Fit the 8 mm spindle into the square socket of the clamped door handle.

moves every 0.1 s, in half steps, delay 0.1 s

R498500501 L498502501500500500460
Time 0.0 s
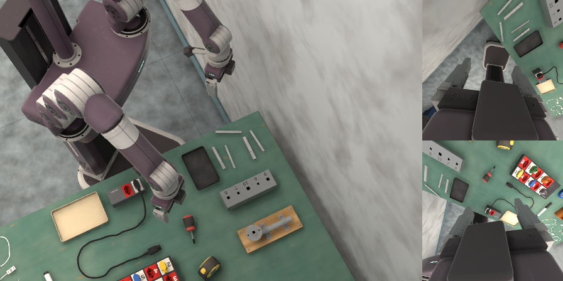C568 R457880358500600500459501409094e415779393 L490886458500600500460500409094e450779485

L502512499501498502460
L504528495501496504460
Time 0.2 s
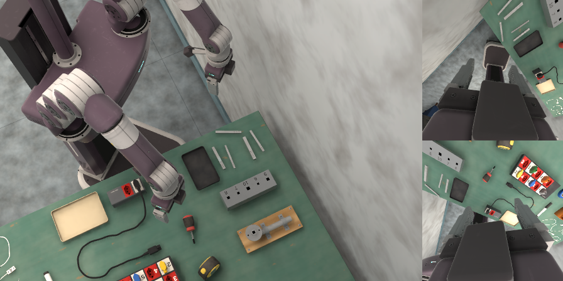C568 R457879358500600500459501409094e415779393 L490887458499600501460500408054e451779485

L508550487500494507470
R500502503 L513568481500492510500
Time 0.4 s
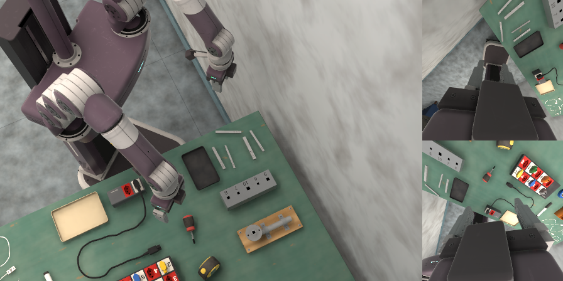C568 R457879358500600500459501409094e415779393 L491891456496600501462500407024e455783482

L515584477500488514500
L516596474502486516500
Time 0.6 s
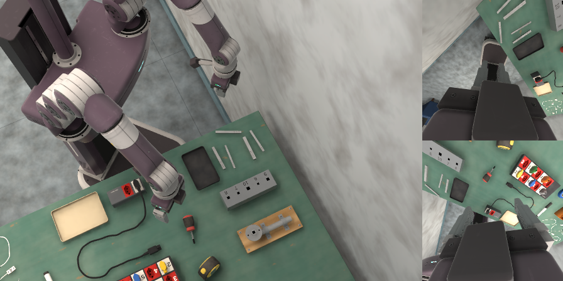C568 R457880358500600500459501409094e415779393 L493900454490600502466498406024e463789477

L516602474502484516500
L513604476503482518500
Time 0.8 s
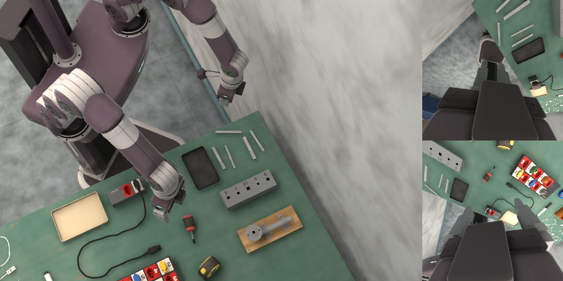C568 R457880358500600500459501409094e415779393 L495911450484599502472498404024e470799472

L510606480502480520500
L507606483502478520500
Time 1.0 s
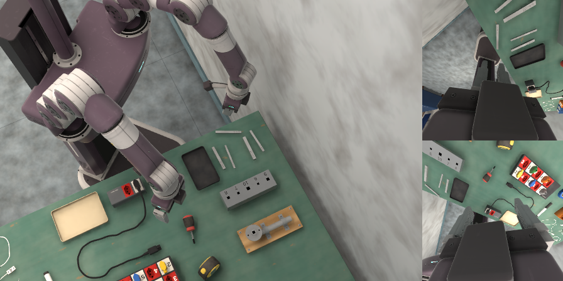C568 R457880358500600500459501409094e415779393 L496923448475597503479497402024e477811469

L505596487504478519500
L503580493504478517500
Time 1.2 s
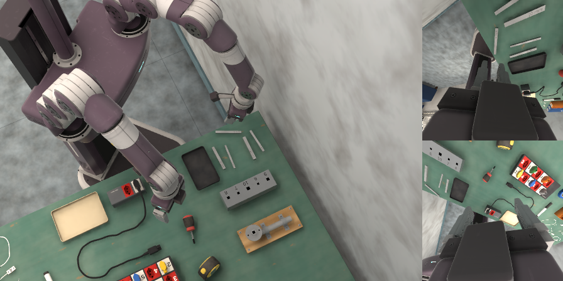C568 R457880358500600500459501409094e415779393 L497933446467594502488498401024e482822466

L499560496502482513500
L497542500501488509500
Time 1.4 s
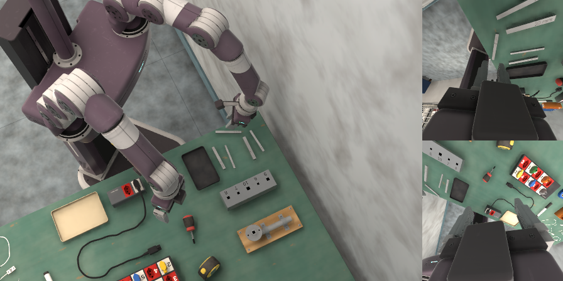C568 R457880358500600500459501409094e414779393 L497940446462592501495499400024e485831466

L498524501501492504500
hold
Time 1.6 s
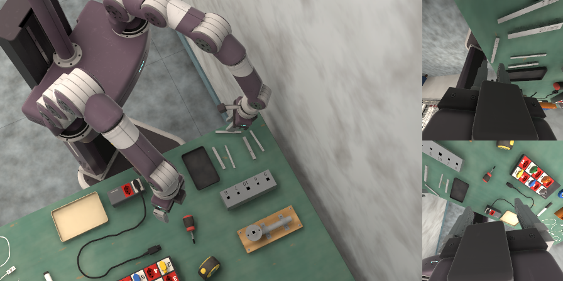C568 R457880358500600500459501409094e414779393 L496943446460591501498500400024e486834466

L498502501500500500500
hold
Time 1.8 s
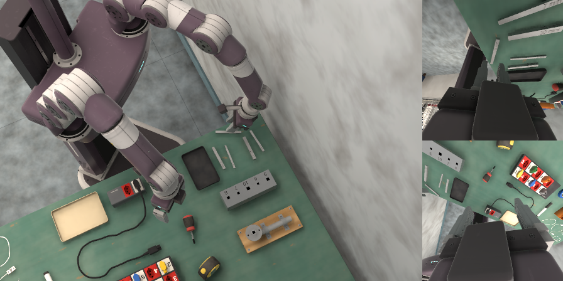C568 R457880358500600500459501409094e415779393 L496943446459591501498500400024e486834466

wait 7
L500502503
hold
hold
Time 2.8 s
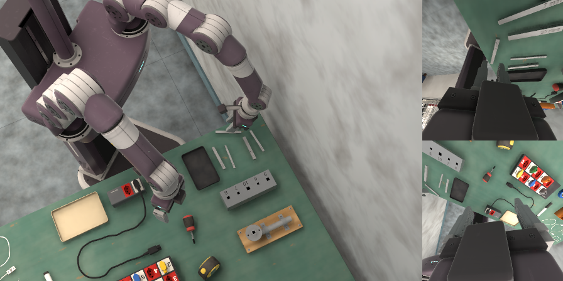C568 R457880358500600500459501409094e415779393 L496943446459591501498500400024e486834466

L498504501
L498514501
L500526500
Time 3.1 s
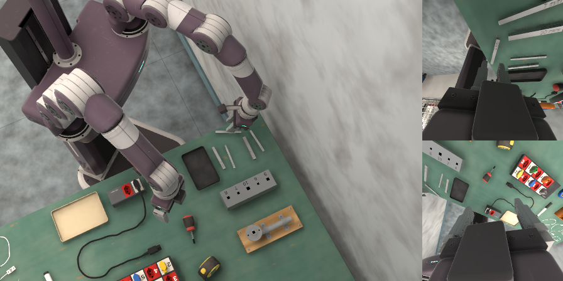C568 R457880358500600500459501409094e415779393 L496944446460591501498500400024e486835466

L500536500
L500538500
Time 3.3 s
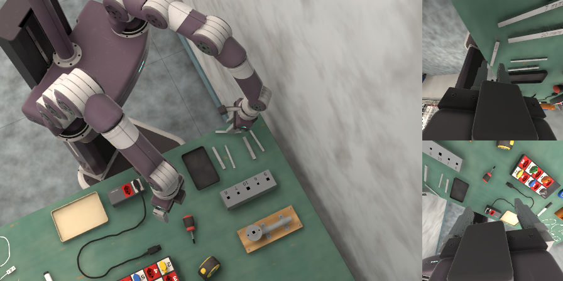C568 R457880358500600500459501409094e415779393 L497947446459591501498500400024e486839466

L500536503
L500530503
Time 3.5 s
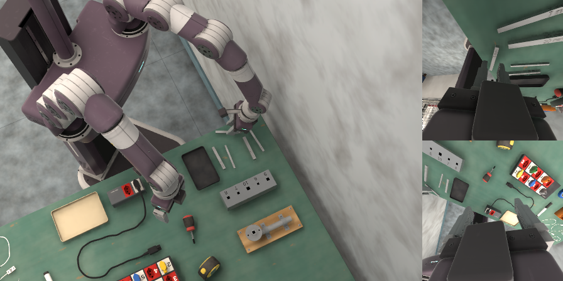C568 R457880358500600500459501409094e415779393 L497951446459591501498500400024e487843466

L498522501
L500514500
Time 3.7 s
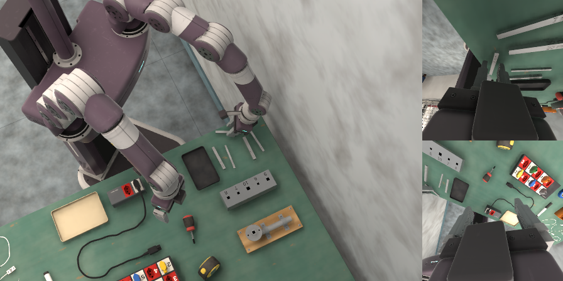C568 R457880358500600500459501409094e415779393 L497954446459591501498500400024e487845466

hold
R498502501 L500506500499500498476
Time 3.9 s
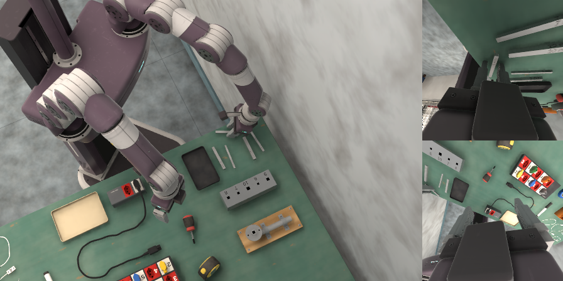C568 R457879358500600500459501409094e415779393 L497955446459591501498500400024e487846466

hold
hold
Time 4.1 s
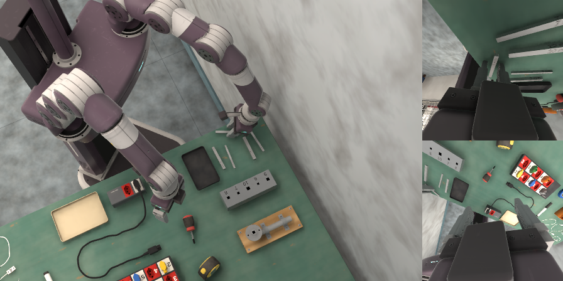C568 R457879358500600500459501409094e415779393 L497955446460591501498500400007e487846466

hold
L498506501
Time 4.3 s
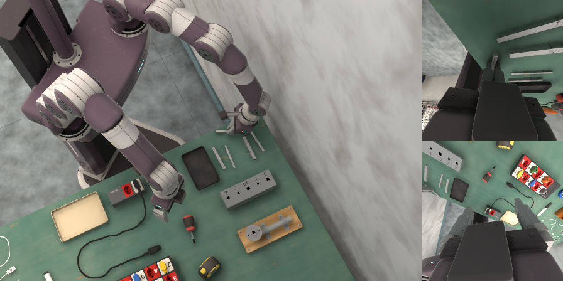C568 R457880358500600500459501409094e415779393 L497955446460591501498500400007e487846466

L498506501
hold
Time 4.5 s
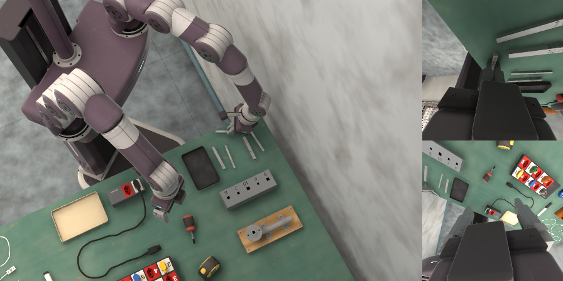C568 R457880358500600500459501409094e415779393 L497955446460591501498500400007e487845466

hold
L499490498498502497500
L500470493497508492500
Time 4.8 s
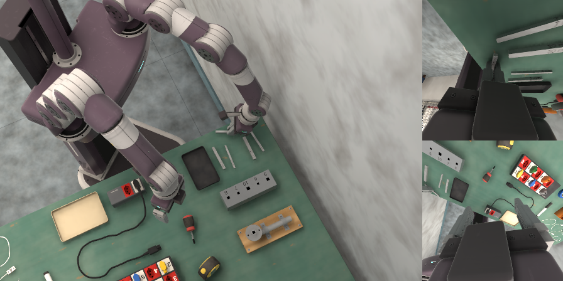C568 R457880358500600500459501409094e415779393 L497954446460592501498500400007e487844465

L500450480493516483500
L502440464489524474500
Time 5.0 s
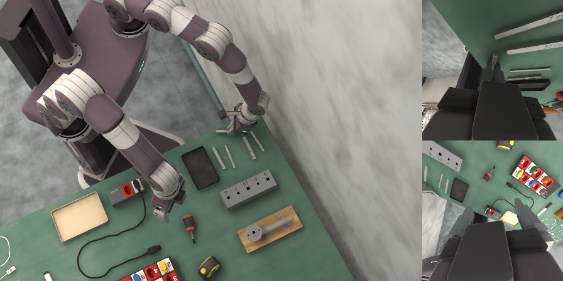C568 R457880358500600501459501409094e415779393 L497950444464593500494498400007e485837464

L506432444487530468500
L509430427484534464500
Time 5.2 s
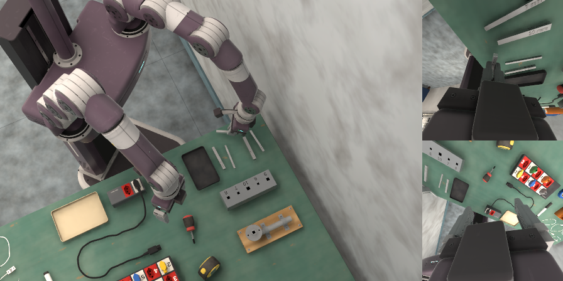C568 R457880358500600500459501409094e415779393 L498943439475597499483495402007e480828461

L514434409480538462500
L517440400478536462500
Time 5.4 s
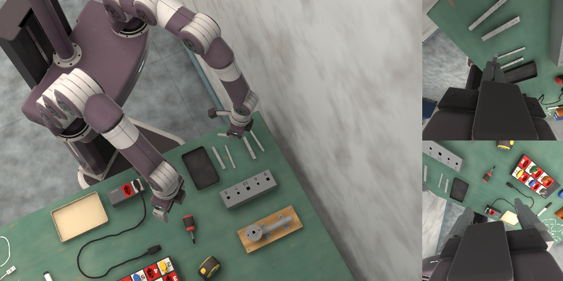C568 R457880358500600501459501409094e415779393 L499935431489599495469492405007e474821458

L520446390478534462500
L522452383476532463500
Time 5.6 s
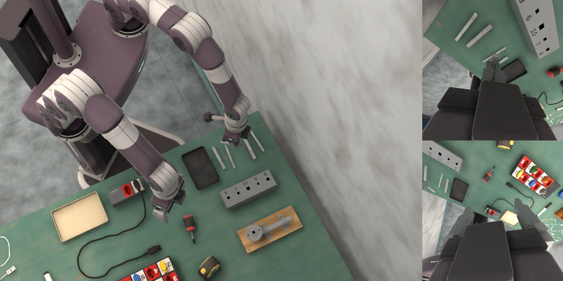C568 R457880358500600501459501409094e415779393 L501929419502599488455490411007e469817455

L523458380473530463500
L523464378472528464500
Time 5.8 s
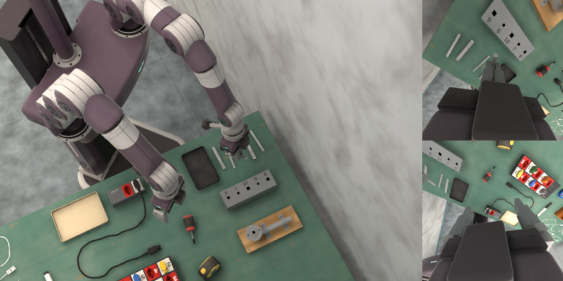C568 R457880358500600500459501409094e415779393 L504924406513597478443489419007e465816452

L524472375470528462500
L524478379469524463500
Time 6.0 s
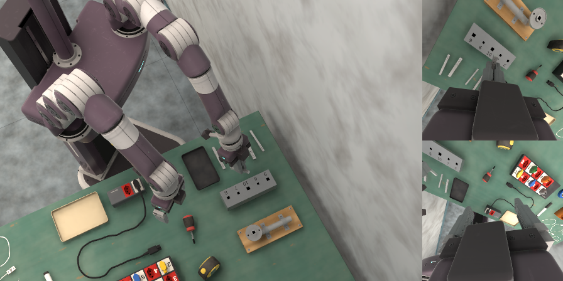C568 R457880358500600500459501409094e415779393 L506920392523591467433490426007e463819448

L524486399471518467500
Re498500501 L516494420473516473500e499534474
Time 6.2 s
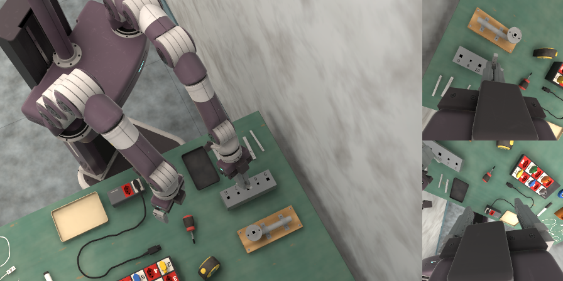C568 R457880358500600500459501409094e415779393 L509918379531583455426492434007e462823446

L510498429473516475500
L512504430469518473500
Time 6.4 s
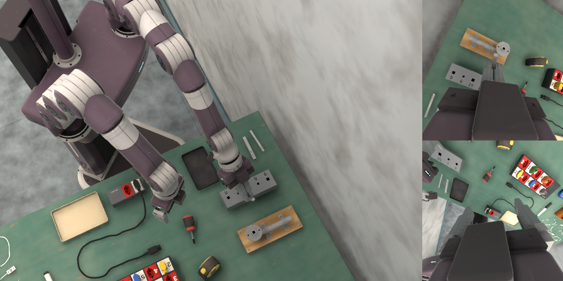C568 R457880358500600500459501409094e415779393 L511918370536575445421493439007e462828443

L511512433463520470500
L507516455463518470500
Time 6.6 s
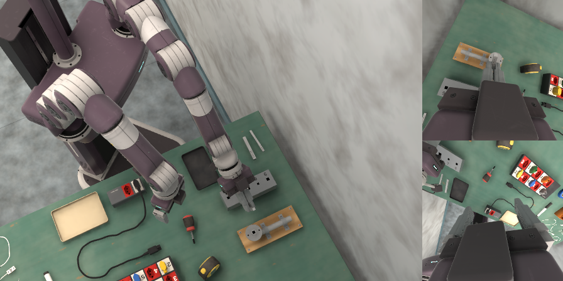C568 R457880358500600500459501409094e415779393 L512918362539564434416495446007e462835441

L502518479467516474500
L499516496476512480500
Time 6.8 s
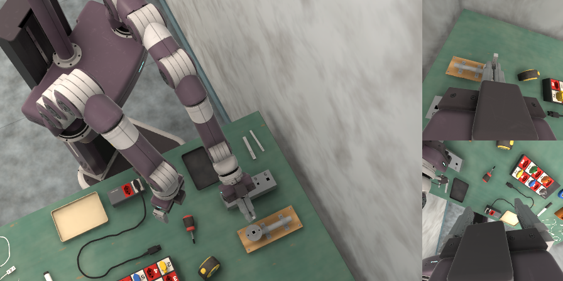C568 R457880358500600501459501409094e415779393 L513920357540551424412498452007e463842441

L498514504483506487500
L497510507491502494500
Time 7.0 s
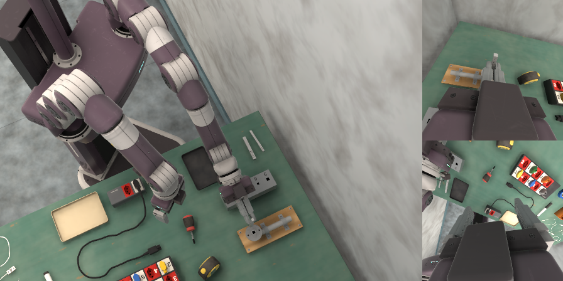C568 R457880358500600501459501409094e415779393 L512921356540542419410500456007e464846442

hold
hold
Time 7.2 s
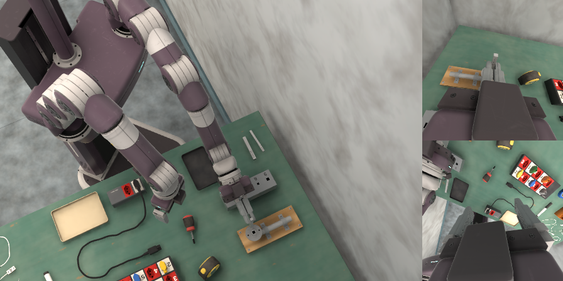C568 R457880358500600501459501409094e415779393 L512922357540539417410500456007e464847442

hold
hold
L501500504
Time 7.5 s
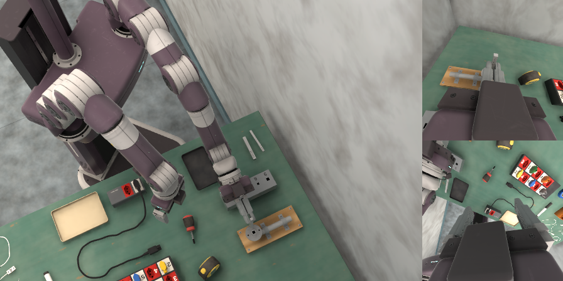C568 R457880358500600501459501409094e415779393 L512922357540539417410500456007e464847442

hold
hold
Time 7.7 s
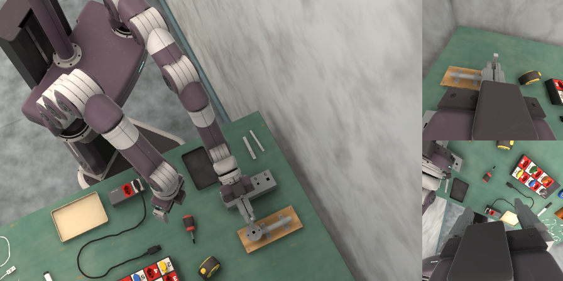C568 R457880358500600501459501409094e415779393 L512922357540539417410500456007e464847442

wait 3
L502502496
L505502489
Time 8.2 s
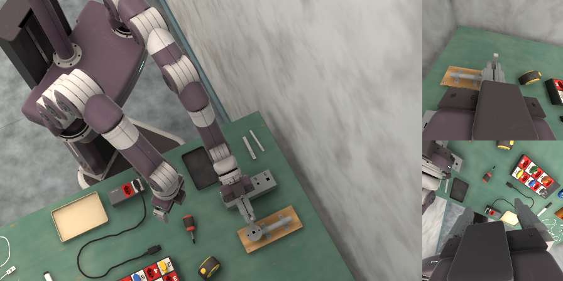C568 R457880358500600501459501409094e415779393 L513922357540539417410500456007e464847442

L505504489
L505504489502502499500
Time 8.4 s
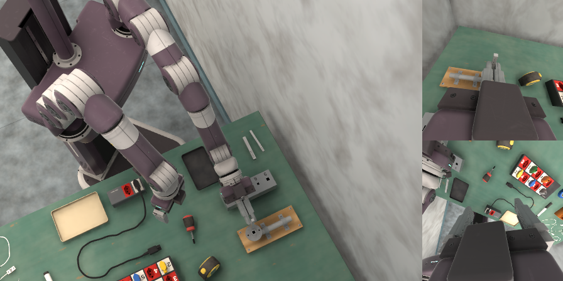C568 R457880358500600501459501409094e415779393 L513922355540539417410500456007e464849441

L504506492
L502506496
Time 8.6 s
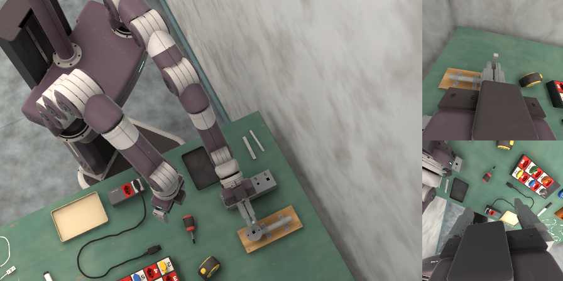C568 R457880358500600501459501409094e415779393 L514923354540540417410501457007e464850441

L499508498
L500506500
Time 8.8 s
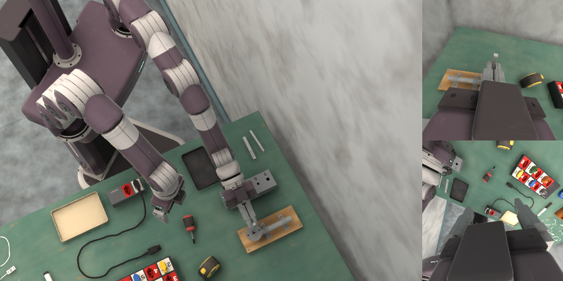C568 R457880358500600501459501409094e415779393 L514924353540540417410501457007e464852441

hold
L500500503
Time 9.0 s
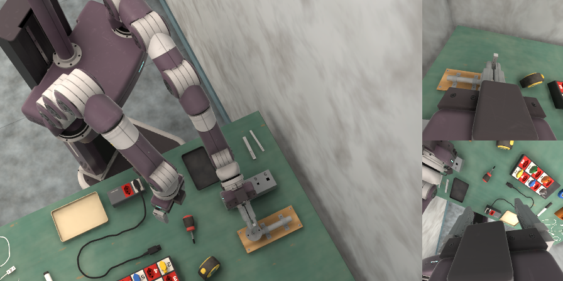C568 R457880358500600501459501409094e415779393 L514924353540540417410501457007e464852441

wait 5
L498502501
L498504501
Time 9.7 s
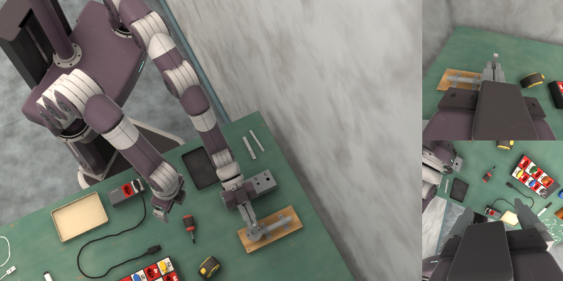C568 R457880358500600501459501409094e415779393 L514924353540540417410501457007e464852441

L498504504
L498504504
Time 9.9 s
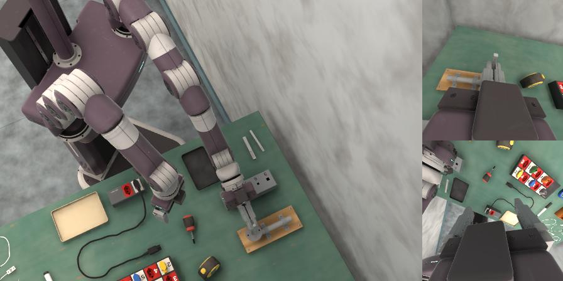C568 R457880358500600501459501409094e415779393 L514925353540540417410501457007e464853441

L500506503
L498508501
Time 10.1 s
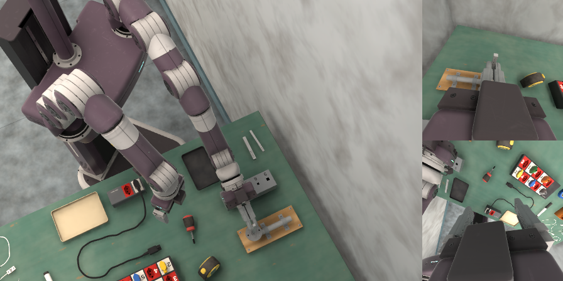C568 R457880358500600501459501409094e415779393 L514925353540540417410501457007e464853441

hold
hold
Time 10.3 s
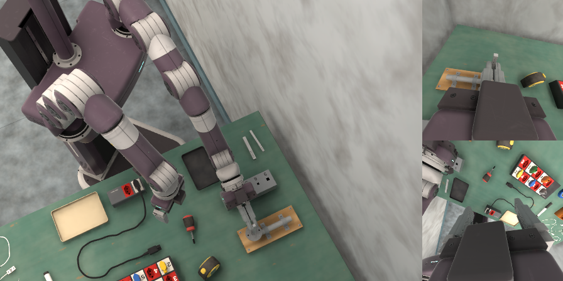C568 R457880358500600501459501409094e415779393 L514926353540540418410501457007e464854441

L500500503
hold
L500502503
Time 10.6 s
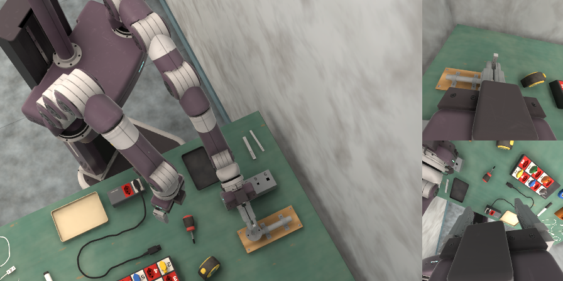C568 R457880358500600501459501409094e415779393 L514926353540540417410501457007e464854441

L500508503
L500516503
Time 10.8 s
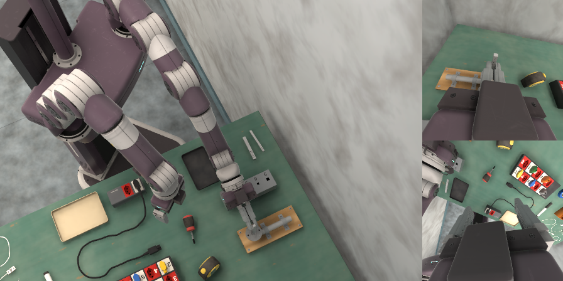C568 R457880358500600501459501409094e415779393 L514927353540540417410501457007e464855441

L500522503
L500522503
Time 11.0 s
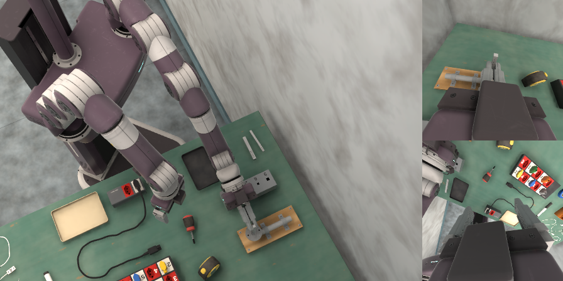C568 R457880358500600501459501409094e415779393 L514929353540540417410501457007e464857442

L500520503
L500518503
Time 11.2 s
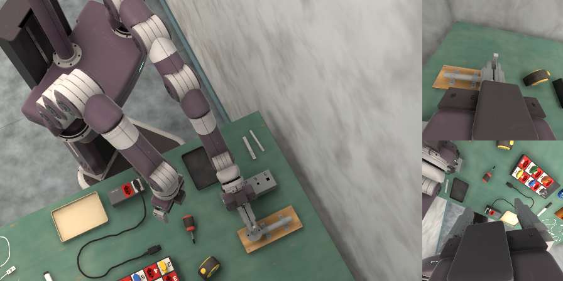C568 R457880358500600501459501409094e415779393 L514931353540540417410501457007e463860442

L498512501
L498508501
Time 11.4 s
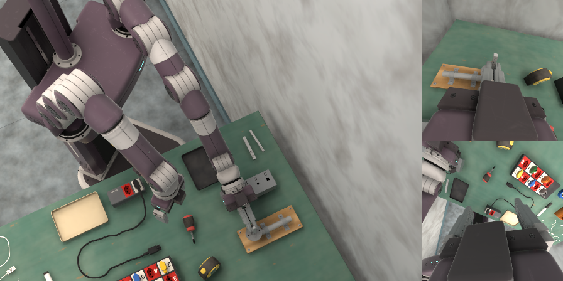C568 R457880358500600501459501409094e415779393 L514932353540540417410501457007e463861442

hold
hold
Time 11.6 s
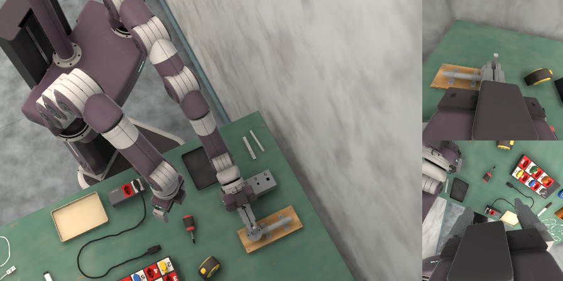C568 R457879358501600500459501409094e415779393 L514932353540539417410501457007e463862442

L500506503
hold
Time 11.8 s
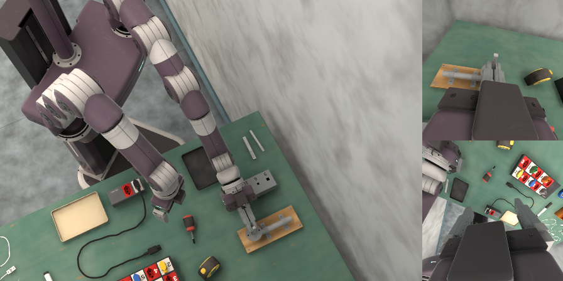C568 R457880358500600501459501409094e415779393 L514932353540540417410501457007e463862442

hold
L500504503
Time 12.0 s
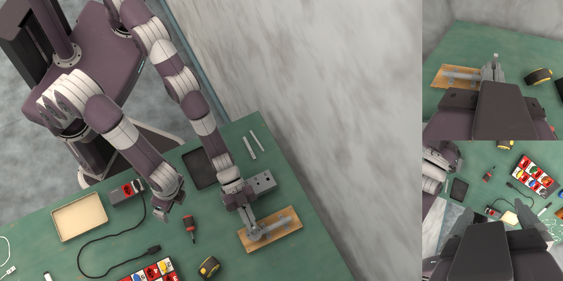C568 R457880358500600501459501409094e415779393 L514932353540539417410501457007e463862442

L498502501501500502518
hold
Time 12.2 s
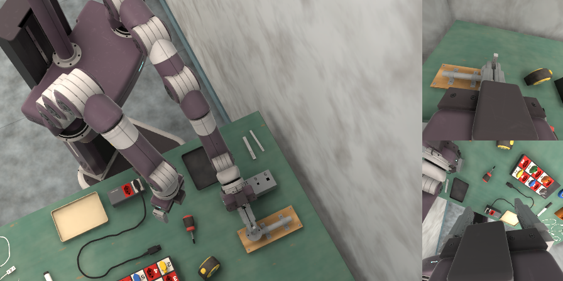C568 R457880358500600501459501409094e415779393 L514932353540540417410500457009e463862442

L500502503500500500500
L498498504
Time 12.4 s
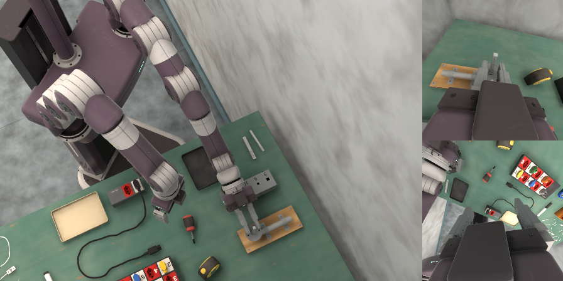C568 R457880358500600501459501409094e415779393 L514933353539540417410500457025e463862442

L496498505500500500540
L492494516500500500540
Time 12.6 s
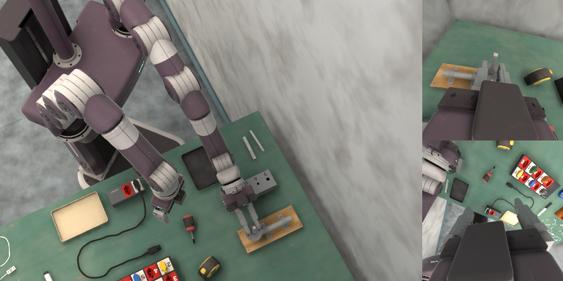C568 R457880358500600501459501409094e415779393 L514932353540540417410500457055e463861442

L484490533500500500539
L477480551
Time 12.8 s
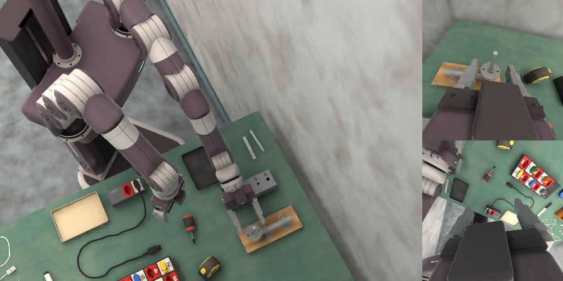C568 R457880358500600501459501409094e415779393 L513931356540540417410500457065e464856442

L471472563
L472468557
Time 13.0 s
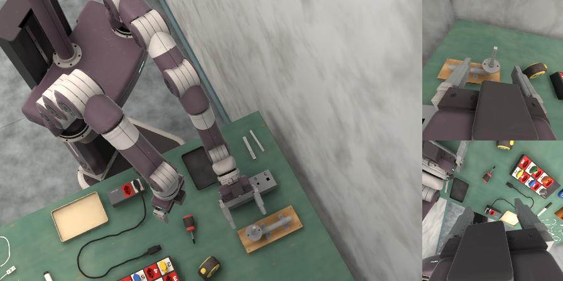C568 R457880358500600501459501409094e415779393 L509928363540540417410500457094e464848443

L478470548
L484478533
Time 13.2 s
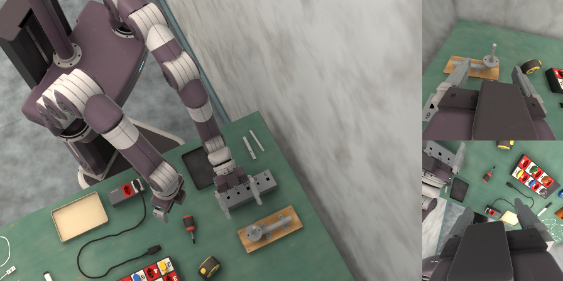C568 R457880358500600501459501409094e415779393 L507924368540540417410500457094e464842444

L489486523
L495492513
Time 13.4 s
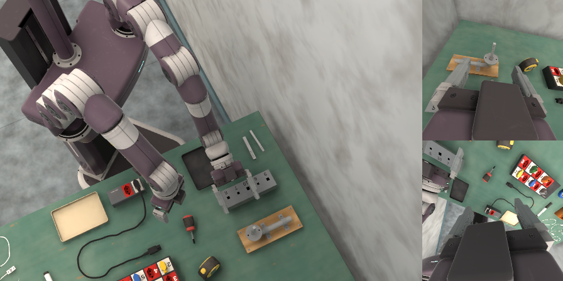C568 R457880358500600501459501409094e415779393 L506923370540540417410500457094e464839445

hold
hold
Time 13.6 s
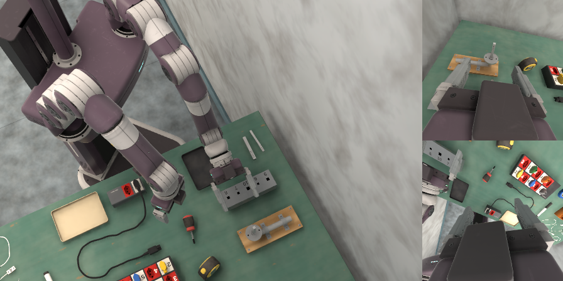C568 R457880358500600501459501409094e415779393 L505922371539540417410500457094e464838445

hold
hold
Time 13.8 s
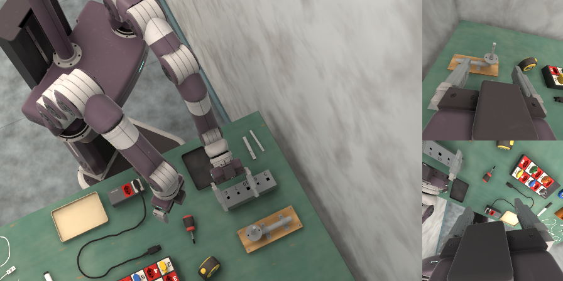C568 R457880358500600501459501409094e415779393 L505922371539540417410500457094e464838445

hold
hold
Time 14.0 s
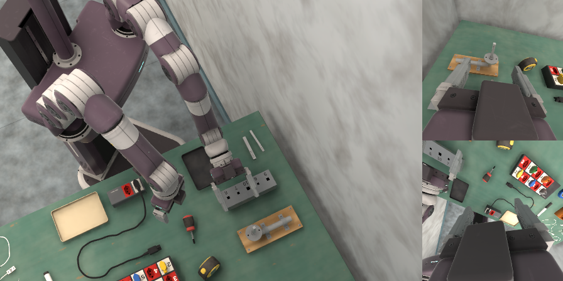C568 R457880358500600501459501409094e415779393 L505922371539540417410500457094e464838445

hold
hold
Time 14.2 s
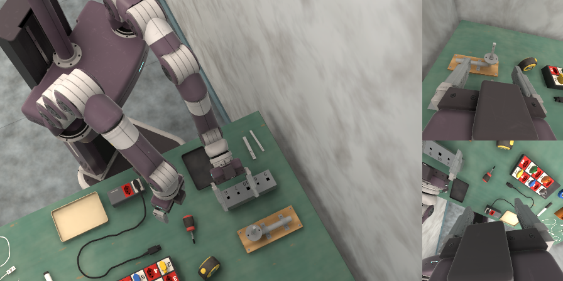C568 R457880358500600501459501409094e415779393 L505922371539540417410500457094e464838445

hold
hold
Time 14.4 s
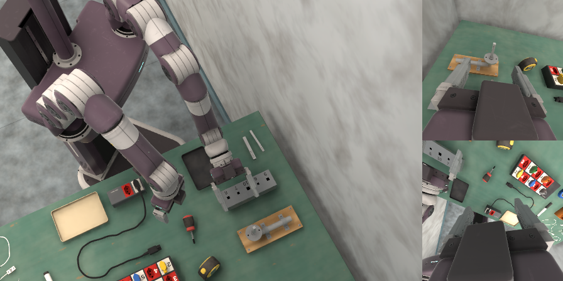C568 R457880358500600501459501409094e415779393 L505922371539540417410500457094e464838445

done
